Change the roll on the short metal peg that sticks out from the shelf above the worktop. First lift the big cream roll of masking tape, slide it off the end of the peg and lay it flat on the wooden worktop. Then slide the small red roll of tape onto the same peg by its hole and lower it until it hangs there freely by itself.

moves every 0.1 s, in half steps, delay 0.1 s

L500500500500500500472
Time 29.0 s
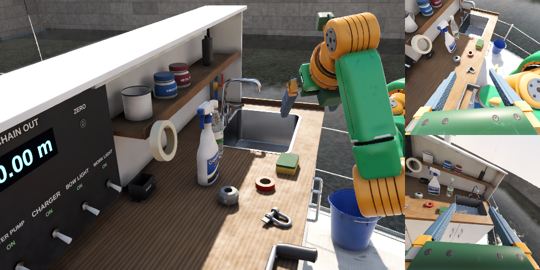C526 R650565510423527558550471581080e705596462 L548568414501571570600493506080e558571354

L489498517502500499500
L474496544504498499500
L458496571506498500500
L445496587511496500500
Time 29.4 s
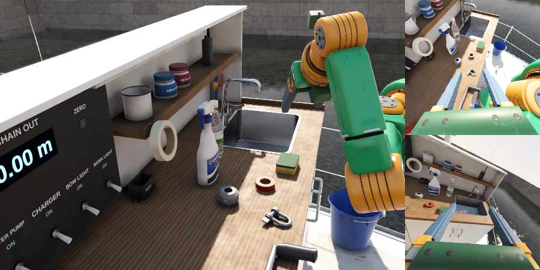C526 R651564510423527558550471581080e705596462 L543567422501570572599492506052e554569356

L437498596513496500500
L436502596515494501500
L434508593518494502500
L433514589520492503500
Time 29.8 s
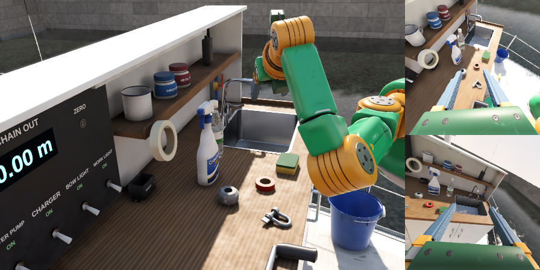C526 R650565510423527558550471581080e704596462 L529568441500563578599490508052e544566363

L430522588521492505500
L429528584522490509500
L427534580525488510500
L425538575529484509500
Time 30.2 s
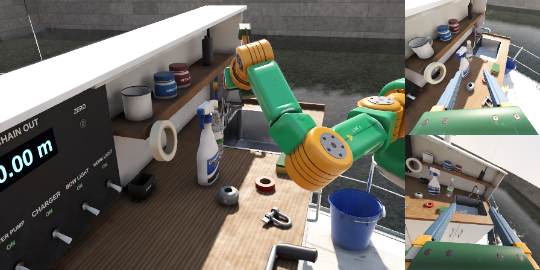C526 R650565510423527558550471581080e705596462 L514574459493551586599493512052e538567368

L424544566531482510500
L427548557533480513500
L431550543532476516500
L435550526529474515500
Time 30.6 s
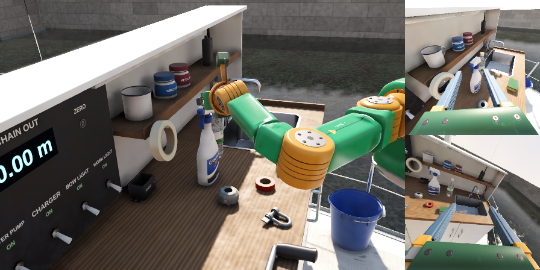C526 R650565510423528558550471581080e705596462 L499584472478530593597497524052e535568371

L447542513525476514500e488488519
L463532503519480510500e488472524
L470528498514482510500e486476525
L473528497512482508500
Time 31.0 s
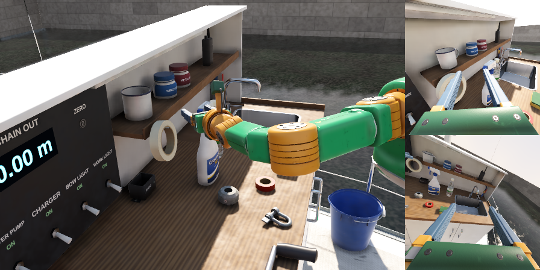C526 R650565510423528558550471581080e704596462 L490591474463514592593501537052e532565376

L471530496514478510500
L470536494518472513500
L473536491518468515500
L476534488516466515500
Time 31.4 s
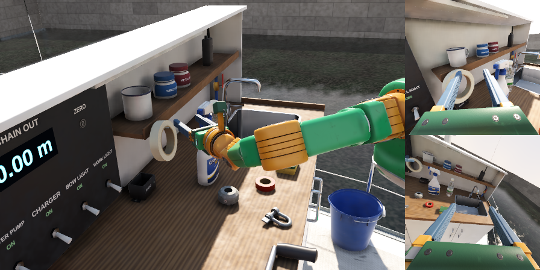C526 R650565510423528558550471581080e705596462 L484598474447500585585504553052e528570383

L479530484516466513500
L482526481516466513500
L485524478516466513500
L485520478514464514500
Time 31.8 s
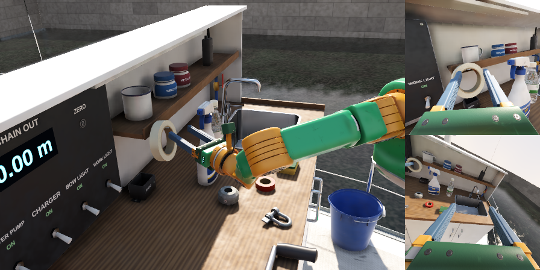C526 R650565510423528558550471581080e705596462 L481604471430484569570506572052e525578392

L487518477513464512500
L490518474513464512500
L494516472513464512500
L498514473512466510500
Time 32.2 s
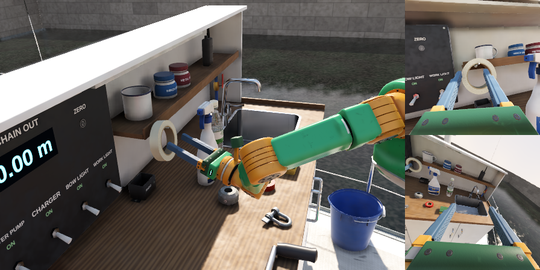C526 R650565510423528558550471581080e705596462 L478607466417471548549504587052e526588402

L503512473512470508500
L502508478508478505500
L503506486506486504500
hold
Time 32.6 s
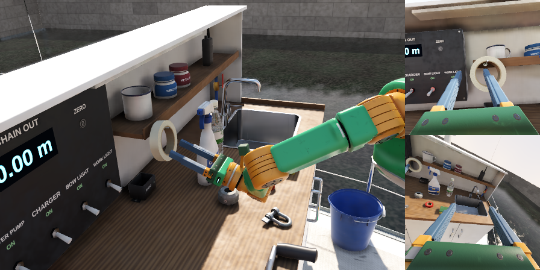C526 R650565510423528558550471581080e704596462 L479609462412464532534500594052e529595408

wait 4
L499498498
hold
L501498497
hold
hold
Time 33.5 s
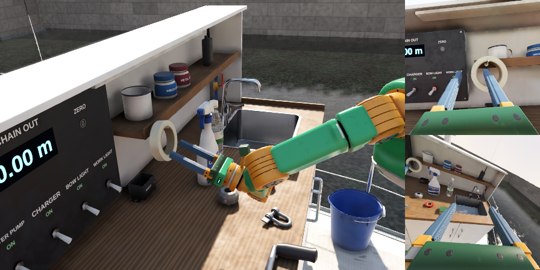C526 R650565510423528558550471581080e704596462 L479609462412464531533500594052e529595408

L479500508
L457502516
L447504519
L451506518
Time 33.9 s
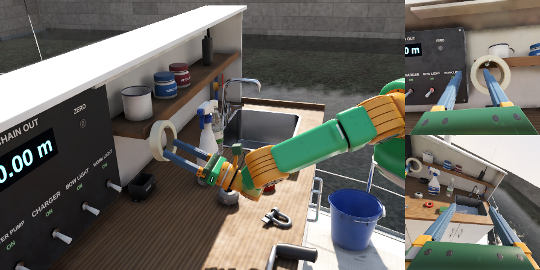C526 R650565510423528558550471581080e704596462 L472610465412463531533500594052e530595411

L457506516
R501500497 L466504511
L481504505
hold
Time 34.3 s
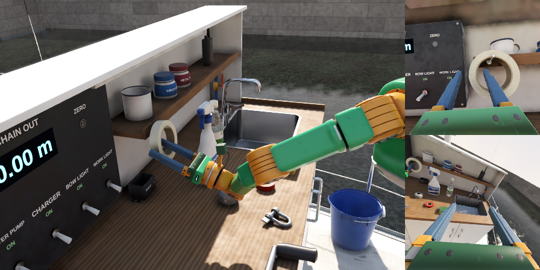C526 R650565510423528558550471581080e704596462 L464610467412464531533500594052e531597415

hold
hold
L501498497500500500460
L499498498500500500460
L499500498500500500460
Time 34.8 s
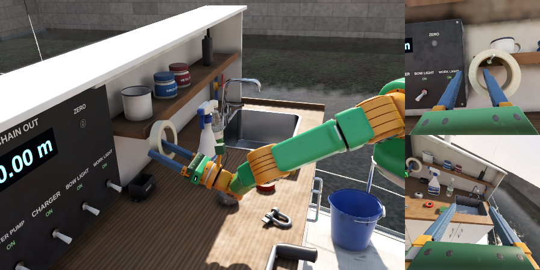C526 R650565510423528558550471581080e704596462 L464611467412464531533500594029e531597415

L502500499
hold
hold
L501488497
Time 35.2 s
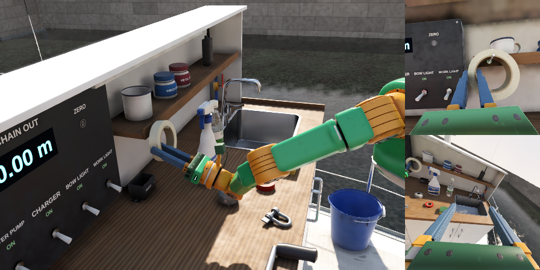C526 R650565510423528558550471581080e704596462 L464611467412464531533500594019e531597415

L503470497
L520462490
L549470477
L564488470499500496500
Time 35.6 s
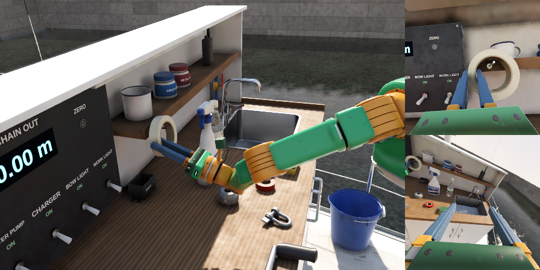C526 R650565510423528557550471581080e704597462 L467606467412465531533500594019e528592409

L557510470493500486500
L542526474489502476500
L527538475487502471500
L520546478486502467500
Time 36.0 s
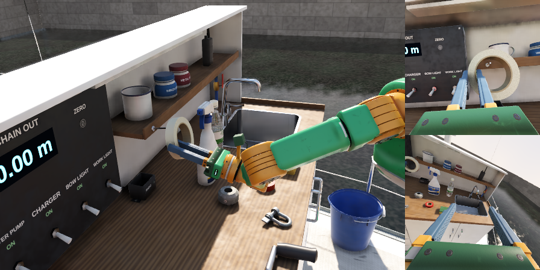C526 R650565510423527558550471581080e704596462 L478608461408479534534501594019e526588402

L516548479485500465500
L518548479487500464500
L518548480486502462500
L520548480484502463500
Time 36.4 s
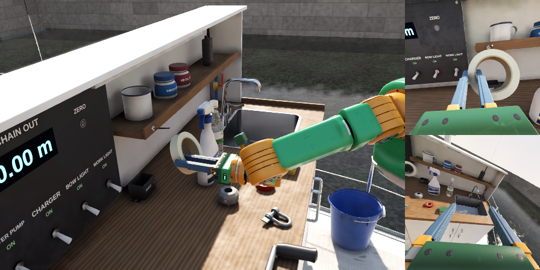C526 R650565510423528557550471581080e704596462 L481619457407506535535502594019e526584396

L520546478485502465500
L520546478485502465500
L521546477487502464500
L521546477486502462500
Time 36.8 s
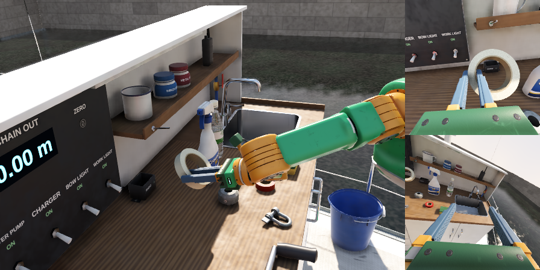C526 R650565510423528558550471581080e704596462 L485629453412533535537502593019e525579392

L521546477485500465500
L524546478484502463500
L525546476484502463500
L525546476485502465500
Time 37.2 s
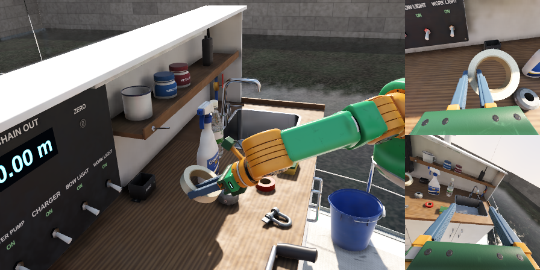C526 R650565510423528558550471581080e704596462 L490638449425559531539502592019e526575388

L525546476485502465500
L523552476485502465500
L524560478485500465500
L521564482487500471500
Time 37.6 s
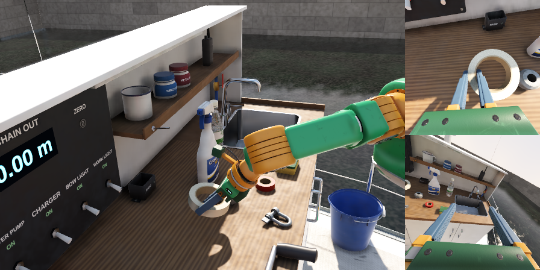C526 R650565510423528557550471581080e704596462 L494649444443578524541501591019e526574388

L515560488492500477500
L508546493495500487500
L503522497
hold
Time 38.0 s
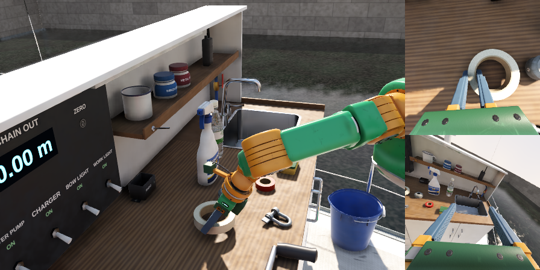C526 R650565510423528557550471581080e704596462 L496660442454587519541501591019e526578391

hold
hold
hold
L502502499502500499500
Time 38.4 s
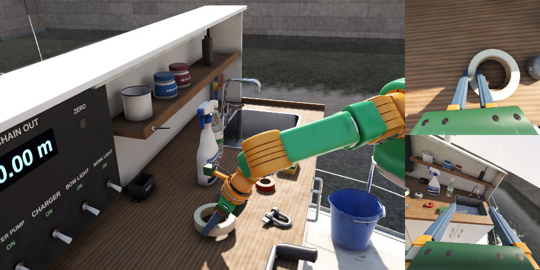C526 R650565510423528558550471581080e704596462 L497660442454587519541501591019e526577391

L502506499
L501510497
L501510497
L502510499
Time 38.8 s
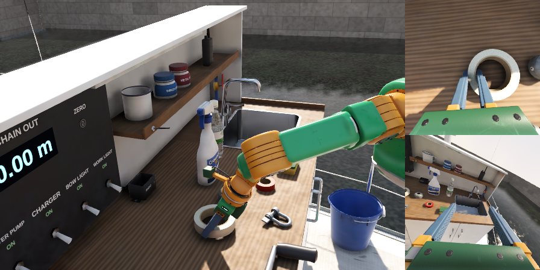C526 R650565510423528558550471581080e704596462 L496662442454587520541500591019e526578391

L502510499
L502510499
L501510497
L503512497
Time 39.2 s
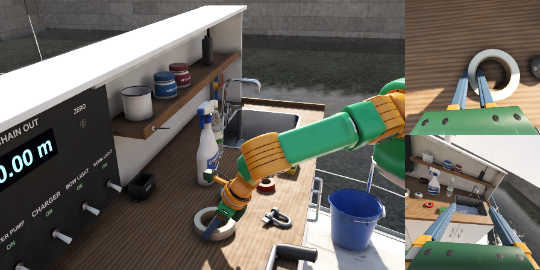C526 R650565510423527558550471581080e704596462 L496664443454586520541500591019e526580392

L501498497
hold
hold
hold
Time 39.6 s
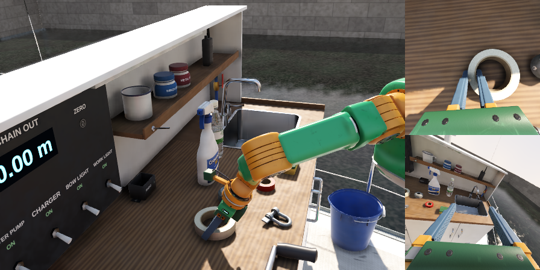C526 R650565510423528557550471581080e704596462 L496664443454587520541500591019e526579392

hold
hold
L503500497500500500540
L501500497502500499540
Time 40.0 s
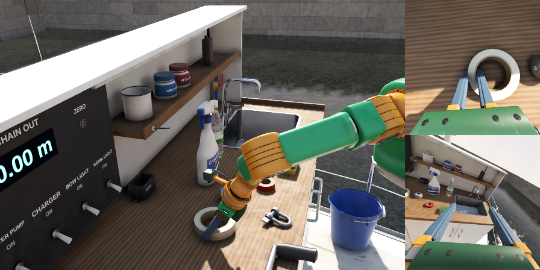C526 R650565510423528558550471581080e704596462 L497664442454587520541500591020e526579392

L501500497502500499540
L502500499500500500538
L502500499
hold
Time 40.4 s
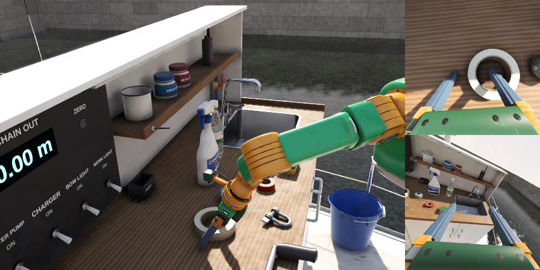C526 R650565510423528558550471581080e704596462 L497664442455587520541500591080e526579392

L501482497
L501454497
L513440512500504500500
L535444536500508500500
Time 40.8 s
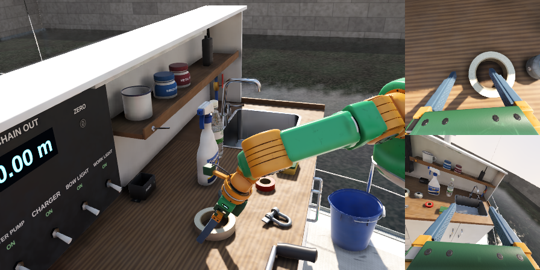C526 R650565510423528558550471581080e704596462 L497657443455587521541500591080e526576389

L556460560501512502500
L573474575503514501500
L578484584503516501500
L578490584503518501500
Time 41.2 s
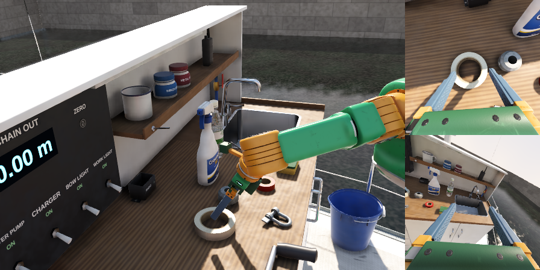C526 R650565510423528558550471581080e704596462 L511650458456586525550500587080e525581397

L579494586503518501500
L579496586503518501500
L577500587503516501500
L576504589503516501500
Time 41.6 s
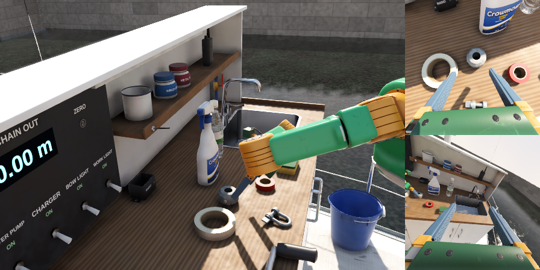C526 R650565510423528558550471581080e704596462 L526650477458585531560500580080e527590414

L574508590503516501500
L570514591505518502500
L560516582504516500500
L546514566504512500500
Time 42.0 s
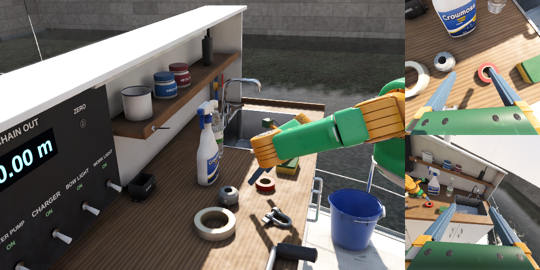C526 R651565511423528558550471581080e704596462 L540652496460584536568501573080e537595431

L529508543504508500500
L513504517
hold
L497500497
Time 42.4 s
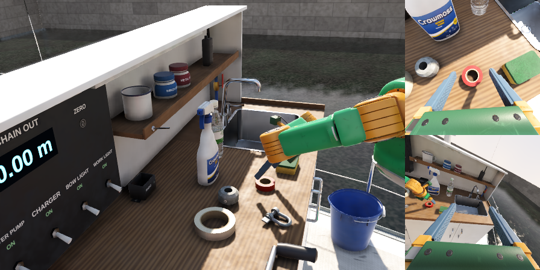C526 R651565510423527558550471581080e704596462 L544653501461584538570500571080e540596436

hold
L499508498
L499522498
L497532497499502498500
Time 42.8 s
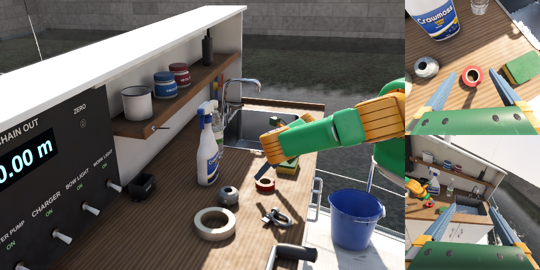C526 R651565510423527557550471581080e704596462 L544655502461584539571500571080e541597435

L496536495
L496536495
L496534495
L499524496
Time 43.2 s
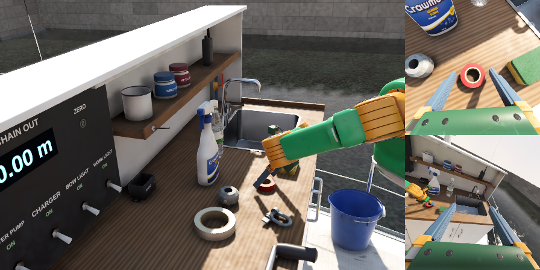C526 R650565510423528558550471581080e704596462 L543663501462584539571500570080e542600435

L499510498
hold
L499500496
hold
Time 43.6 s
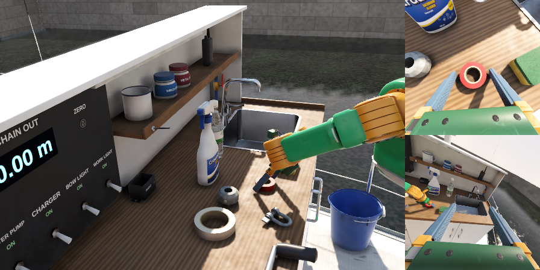C526 R651565510423527557550471581080e704596462 L543664501462584539571500570080e543600435

L499500496500500500460
L499500498500500500460
L499500498500500500460
L499500498500500500490
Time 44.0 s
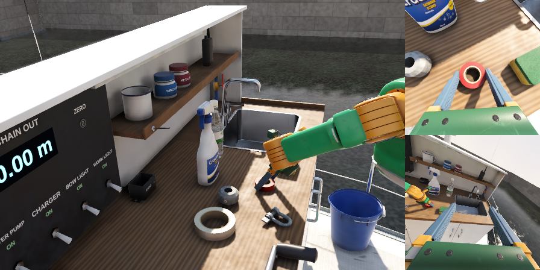C526 R651565510423527558550471581080e704596462 L543664501462584539571500570060e543600435

L499484498500500500490
L499456496501500502490e484478504
L485438493505498509500
L460438485513494519500
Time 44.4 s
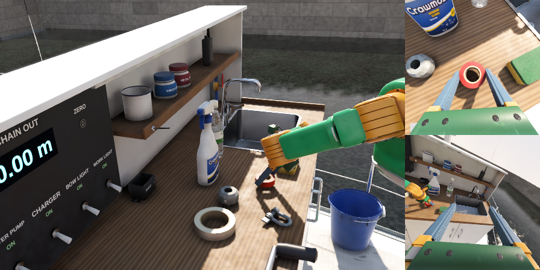C526 R651565511423527557550471581080e705597462 L542657501460583540571500570060e540597434

L442442481519490527500
L435448479520488531500
L435450479521488533500
L436452477521488533500
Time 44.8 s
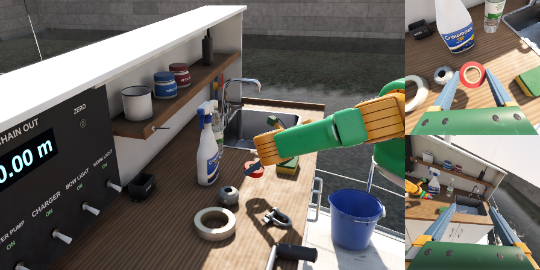C526 R650565510423527557550471581080e705597462 L530646497442567546566505575060e535595429

L438452476523488532500
L438452476523488532500
L439450474521488533500
L441450473520490531500
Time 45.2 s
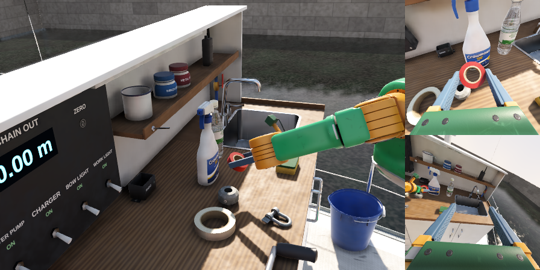C526 R650565510423527557550471581080e705597462 L518636492425544550558507581060e532594424

L441450473520490531500
L442450475520488531500
L443448472521488533500
L444448470523490532500
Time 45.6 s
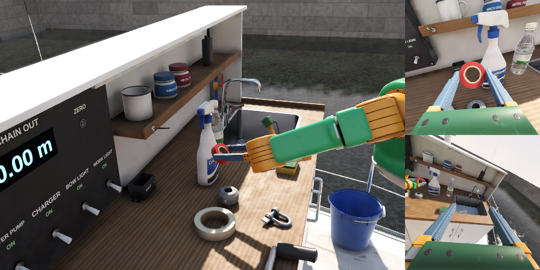C526 R650565510423527557550471581080e705597462 L506625486414519548550508586060e530593419

L444448470523490532500
L445448471520488531500
L445448471520488531500
L445448473522490530500
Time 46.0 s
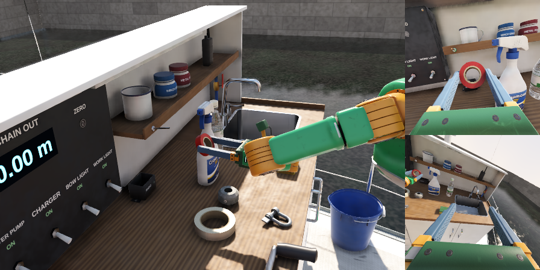C526 R650565510423527557550471581080e705596462 L494614481410492543542506590060e529593416

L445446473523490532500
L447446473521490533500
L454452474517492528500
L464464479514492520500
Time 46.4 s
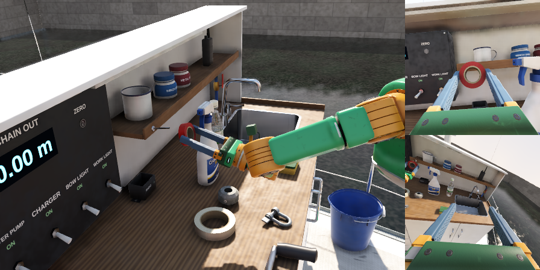C526 R650565510423528557550471581080e705597462 L483603475412467534536502593059e529593415

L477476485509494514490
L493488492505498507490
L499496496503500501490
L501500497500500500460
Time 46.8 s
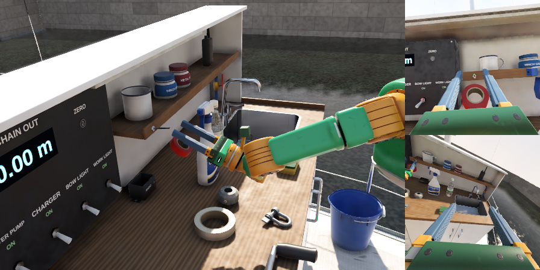C526 R650565510423528558550471581080e705597462 L480600474414459531534500594049e529593415

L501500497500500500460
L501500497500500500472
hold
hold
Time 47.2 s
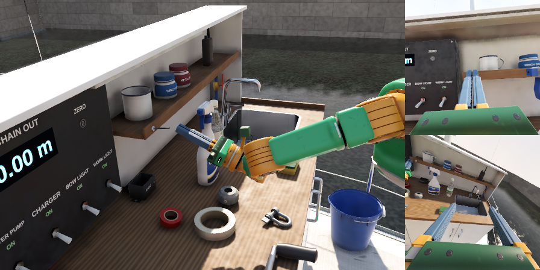C526 R650565510423528558550471581080e705596462 L480600474414460531534500594000e529593415

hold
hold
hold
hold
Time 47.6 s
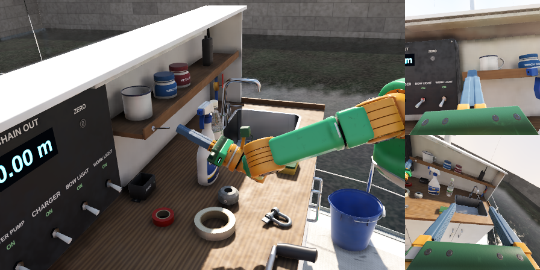C526 R650565510423528558550471581080e705596462 L480600474414460531534500594000e529593415

hold
L496514495497500491540
L489532493492502479540
L483544489487502471540
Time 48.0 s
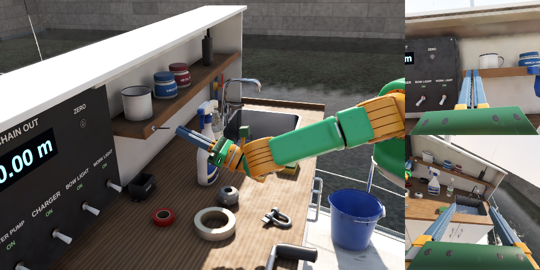C526 R650565510423528557550471581080e705596462 L479603473411466532534500594025e528592414

L482552487485502465540
L482556487484502461536
L483558489484502461500
L483556489484502463500
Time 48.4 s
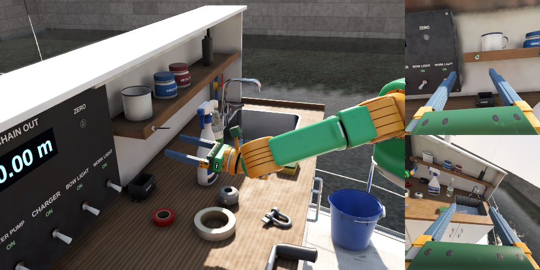C526 R650565510423527557550471581080e705597462 L475615471407494535535501594079e526589408

L485556488484502463500
L486556486484502461500
L486556486484500461500
L486556486484500463500
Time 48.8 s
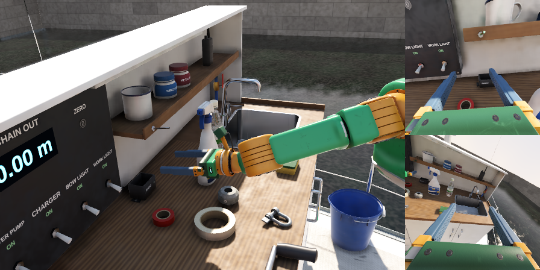C526 R650565510423528557550471581080e705596462 L472626468409523535536501593079e525585404

L488556485484502463500
L488556485484502463500
L489558483484502461500
L490556485484502461500
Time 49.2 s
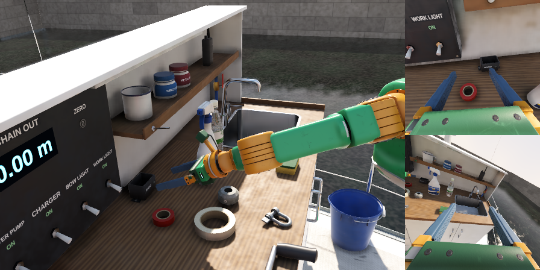C526 R650565510423528557550471581080e705596462 L469638466419550532538501593079e525583403

L492554484484502461500
L492554484484502461500
L494552483484500463500
L498544488488500468500
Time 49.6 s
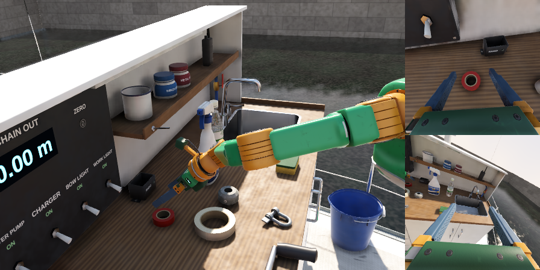C526 R650565510423528558550471581080e705596462 L466649463436572526539501592079e524582406

L499532492492502477500
L502516493495502487500
L502504495
hold
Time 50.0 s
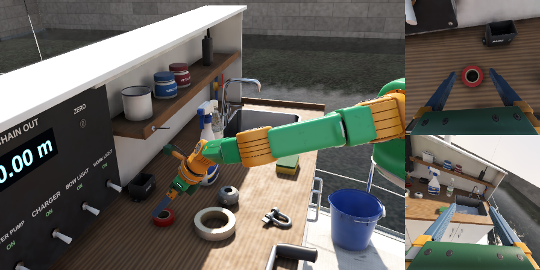C526 R650565510423528558550471581080e705596462 L466654462445580524540500592079e525583409

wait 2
L502500499
hold
L504500499
L504500499
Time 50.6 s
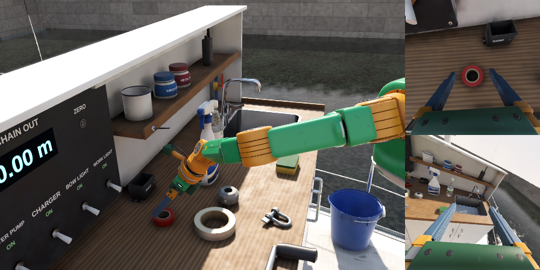C526 R650565510423528558550471581080e705596462 L466654462445580524540500592079e525583409

hold
hold
L499520498
L497540497
L496548495500498500500
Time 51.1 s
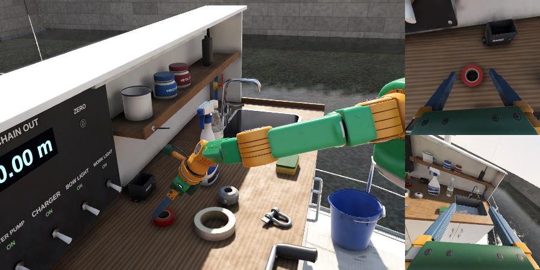C526 R650565510423528558550471581080e705596462 L466657461445580524540500592079e526586411

L497542497
L499526498
hold
hold
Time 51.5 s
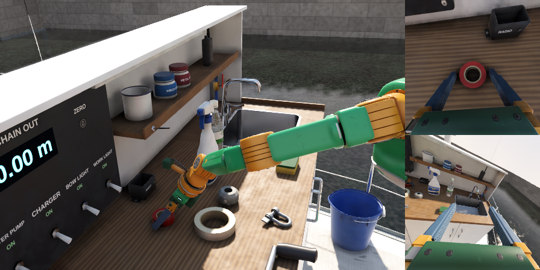C526 R650565510423528558550471581080e705596462 L465664461445580523539500592079e527589415

hold
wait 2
L501500497500500500460
L501500497500500500460
L501498497500500500460
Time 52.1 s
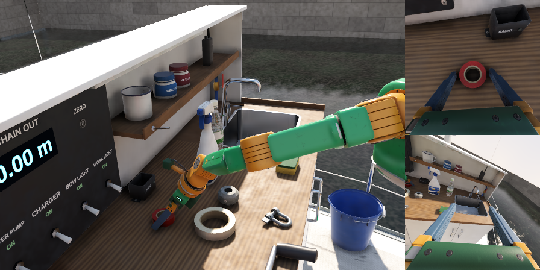C526 R650565510423528558550471581080e705596462 L465664461445580523539500592061e527589415

L502498499500500500460
L502498499500500500490
L502500499500500500490
L501484497501500502490
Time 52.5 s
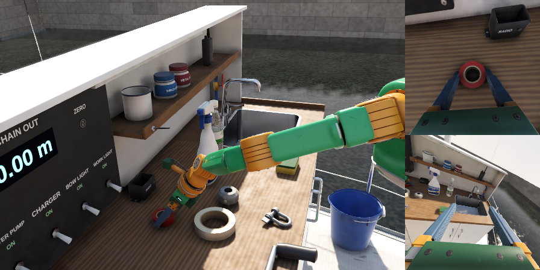C526 R650565510423528558550471581080e705596462 L465664461445580523539500592061e527589415

L501456497
L508438499503500508500e483458466
L518434502507500519500
L520438508511498530500
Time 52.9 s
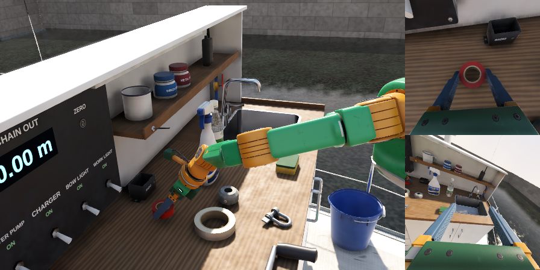C526 R650565510423527558550471581080e704597462 L467653461440576525539501592061e524582408

L516442513513498536500
L510446515513498536500
L510448515516498537500
L509450514516498537500
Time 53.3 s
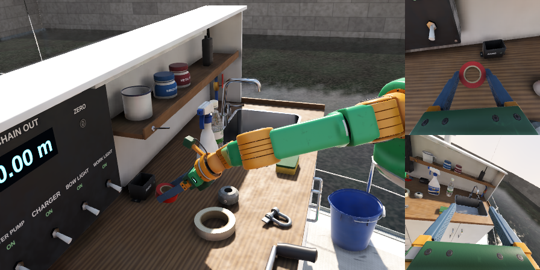C526 R650565510423528558550471581080e704596462 L469642464423557529537502593061e524582404

L512450510516500537500
L514450510515500535500
L514450510515500535500
L515452507515498535500
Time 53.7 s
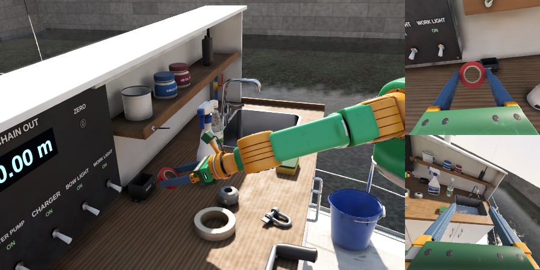C526 R650565510423528558550471581080e704596462 L472632467411532534536502593061e525584404

L515452507515498535500
L517450506515498535500
L517450505515498535500
L518450504516500537500
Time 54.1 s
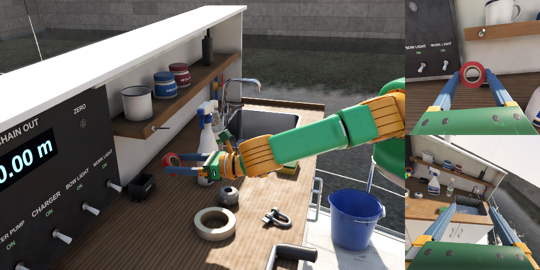C526 R650565510423528558550471581080e704596462 L475622469406506534534502594061e526588407

L519450506516500537500
L520450503515498535500
L520450503515498535500
L517448506515500535500
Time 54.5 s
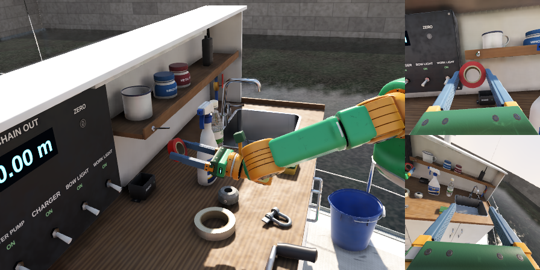C526 R650565510423528558550471581080e704596462 L479611470408478533534501594061e528592411

L513446512515500535500
L506452515514500531500
L499462515509500524500
L500474511506500515500
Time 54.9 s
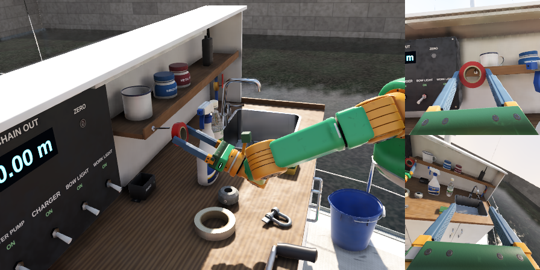C526 R650565510423528558550471581080e704596462 L480601473416456530534500594061e530595417

hold
L501498497501500502500
hold
L499500498
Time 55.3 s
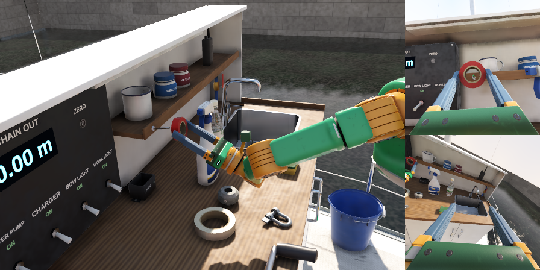C526 R650565510423527558550471581080e704597462 L480600474417453530534500594061e531595418

hold
hold
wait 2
L500498496
hold
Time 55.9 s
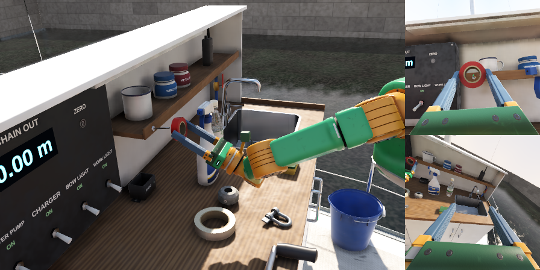C526 R650565510423528558550471581080e704596462 L480600474417453530534500594061e531595418

hold
hold
L487502505499500498500
L472504510498500494500
L464506513
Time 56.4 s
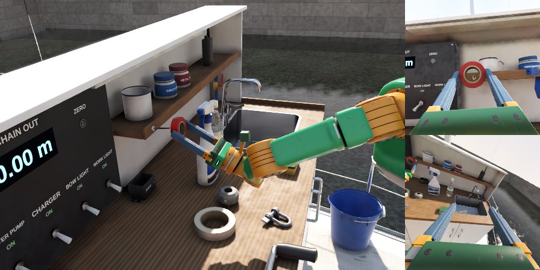C526 R650565510423527558550471581080e704596462 L478600475417454530534500594061e531595418

L466506513500502496500
L468504512
L470506511
L474510510
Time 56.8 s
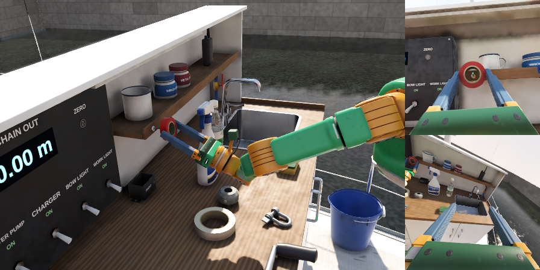C526 R650565510423528558550471581080e704596462 L471601477416455530534499594061e533596422

L479514508
L490516502
L499514498
L503508497
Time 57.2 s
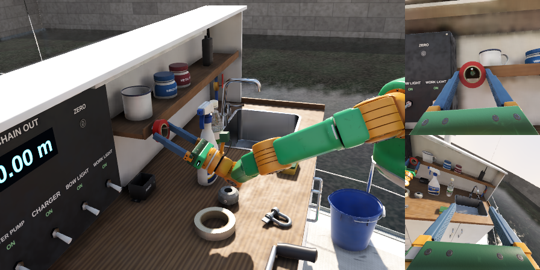C526 R650565510423528558550471581080e704596462 L467604479416456530534499594061e536598425

L501502497
hold
hold
L501500497500500500519
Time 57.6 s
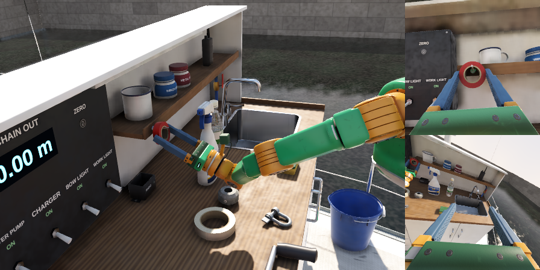C526 R650565510423528558550471581080e704597462 L467605479415456530534499594061e536599426

hold
hold
hold
L506498498
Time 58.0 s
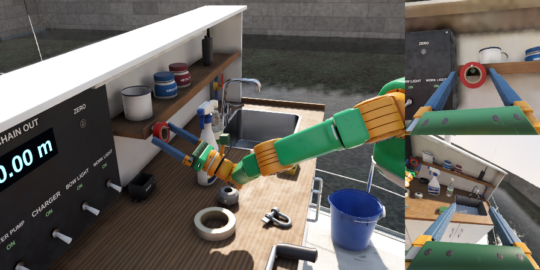C526 R650565510423528558550471581080e704597462 L467605479416456530534499594080e536599426

L530498489
L557498475
L580498464e478488463
L590498460
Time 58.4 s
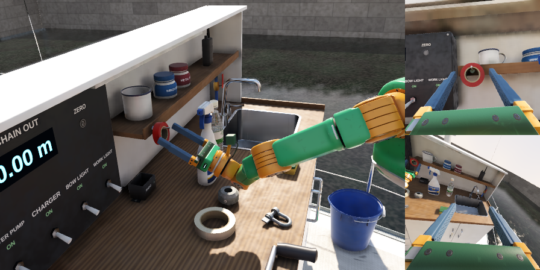C526 R650565510423528557550471581080e704597462 L475605476415457531534499594080e532597419

L579498466
L560498473501498502500
L533498486
L512498493
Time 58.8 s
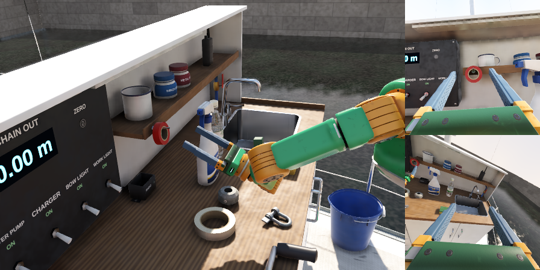C526 R650565510423527558550471581080e704596462 L491605471415457531534500594080e531597416

hold
hold
hold
hold
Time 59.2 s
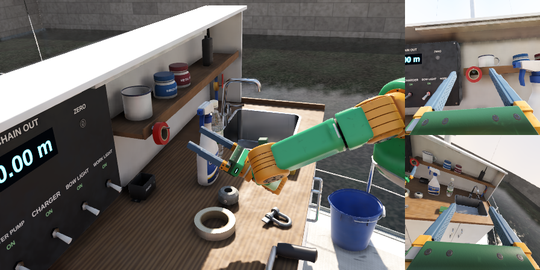C526 R650565510423528557550471581080e704596462 L491605470416456530534500594080e532597416

hold
hold
hold
L499500498
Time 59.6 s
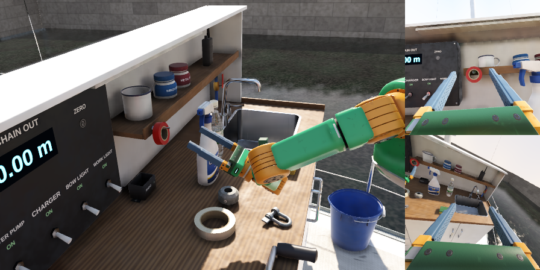C526 R650565510423527558550471581080e704596462 L491605470416456530534500594080e532597416

hold
hold
hold
hold
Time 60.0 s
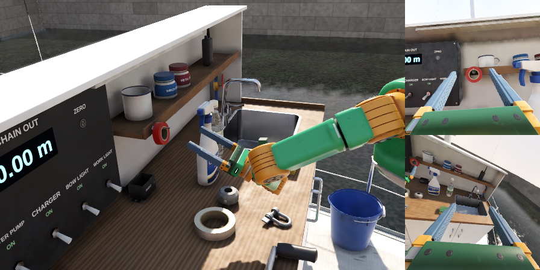C526 R650565510423528558550471581080e704596462 L491605470416456530534500594080e532597416

done
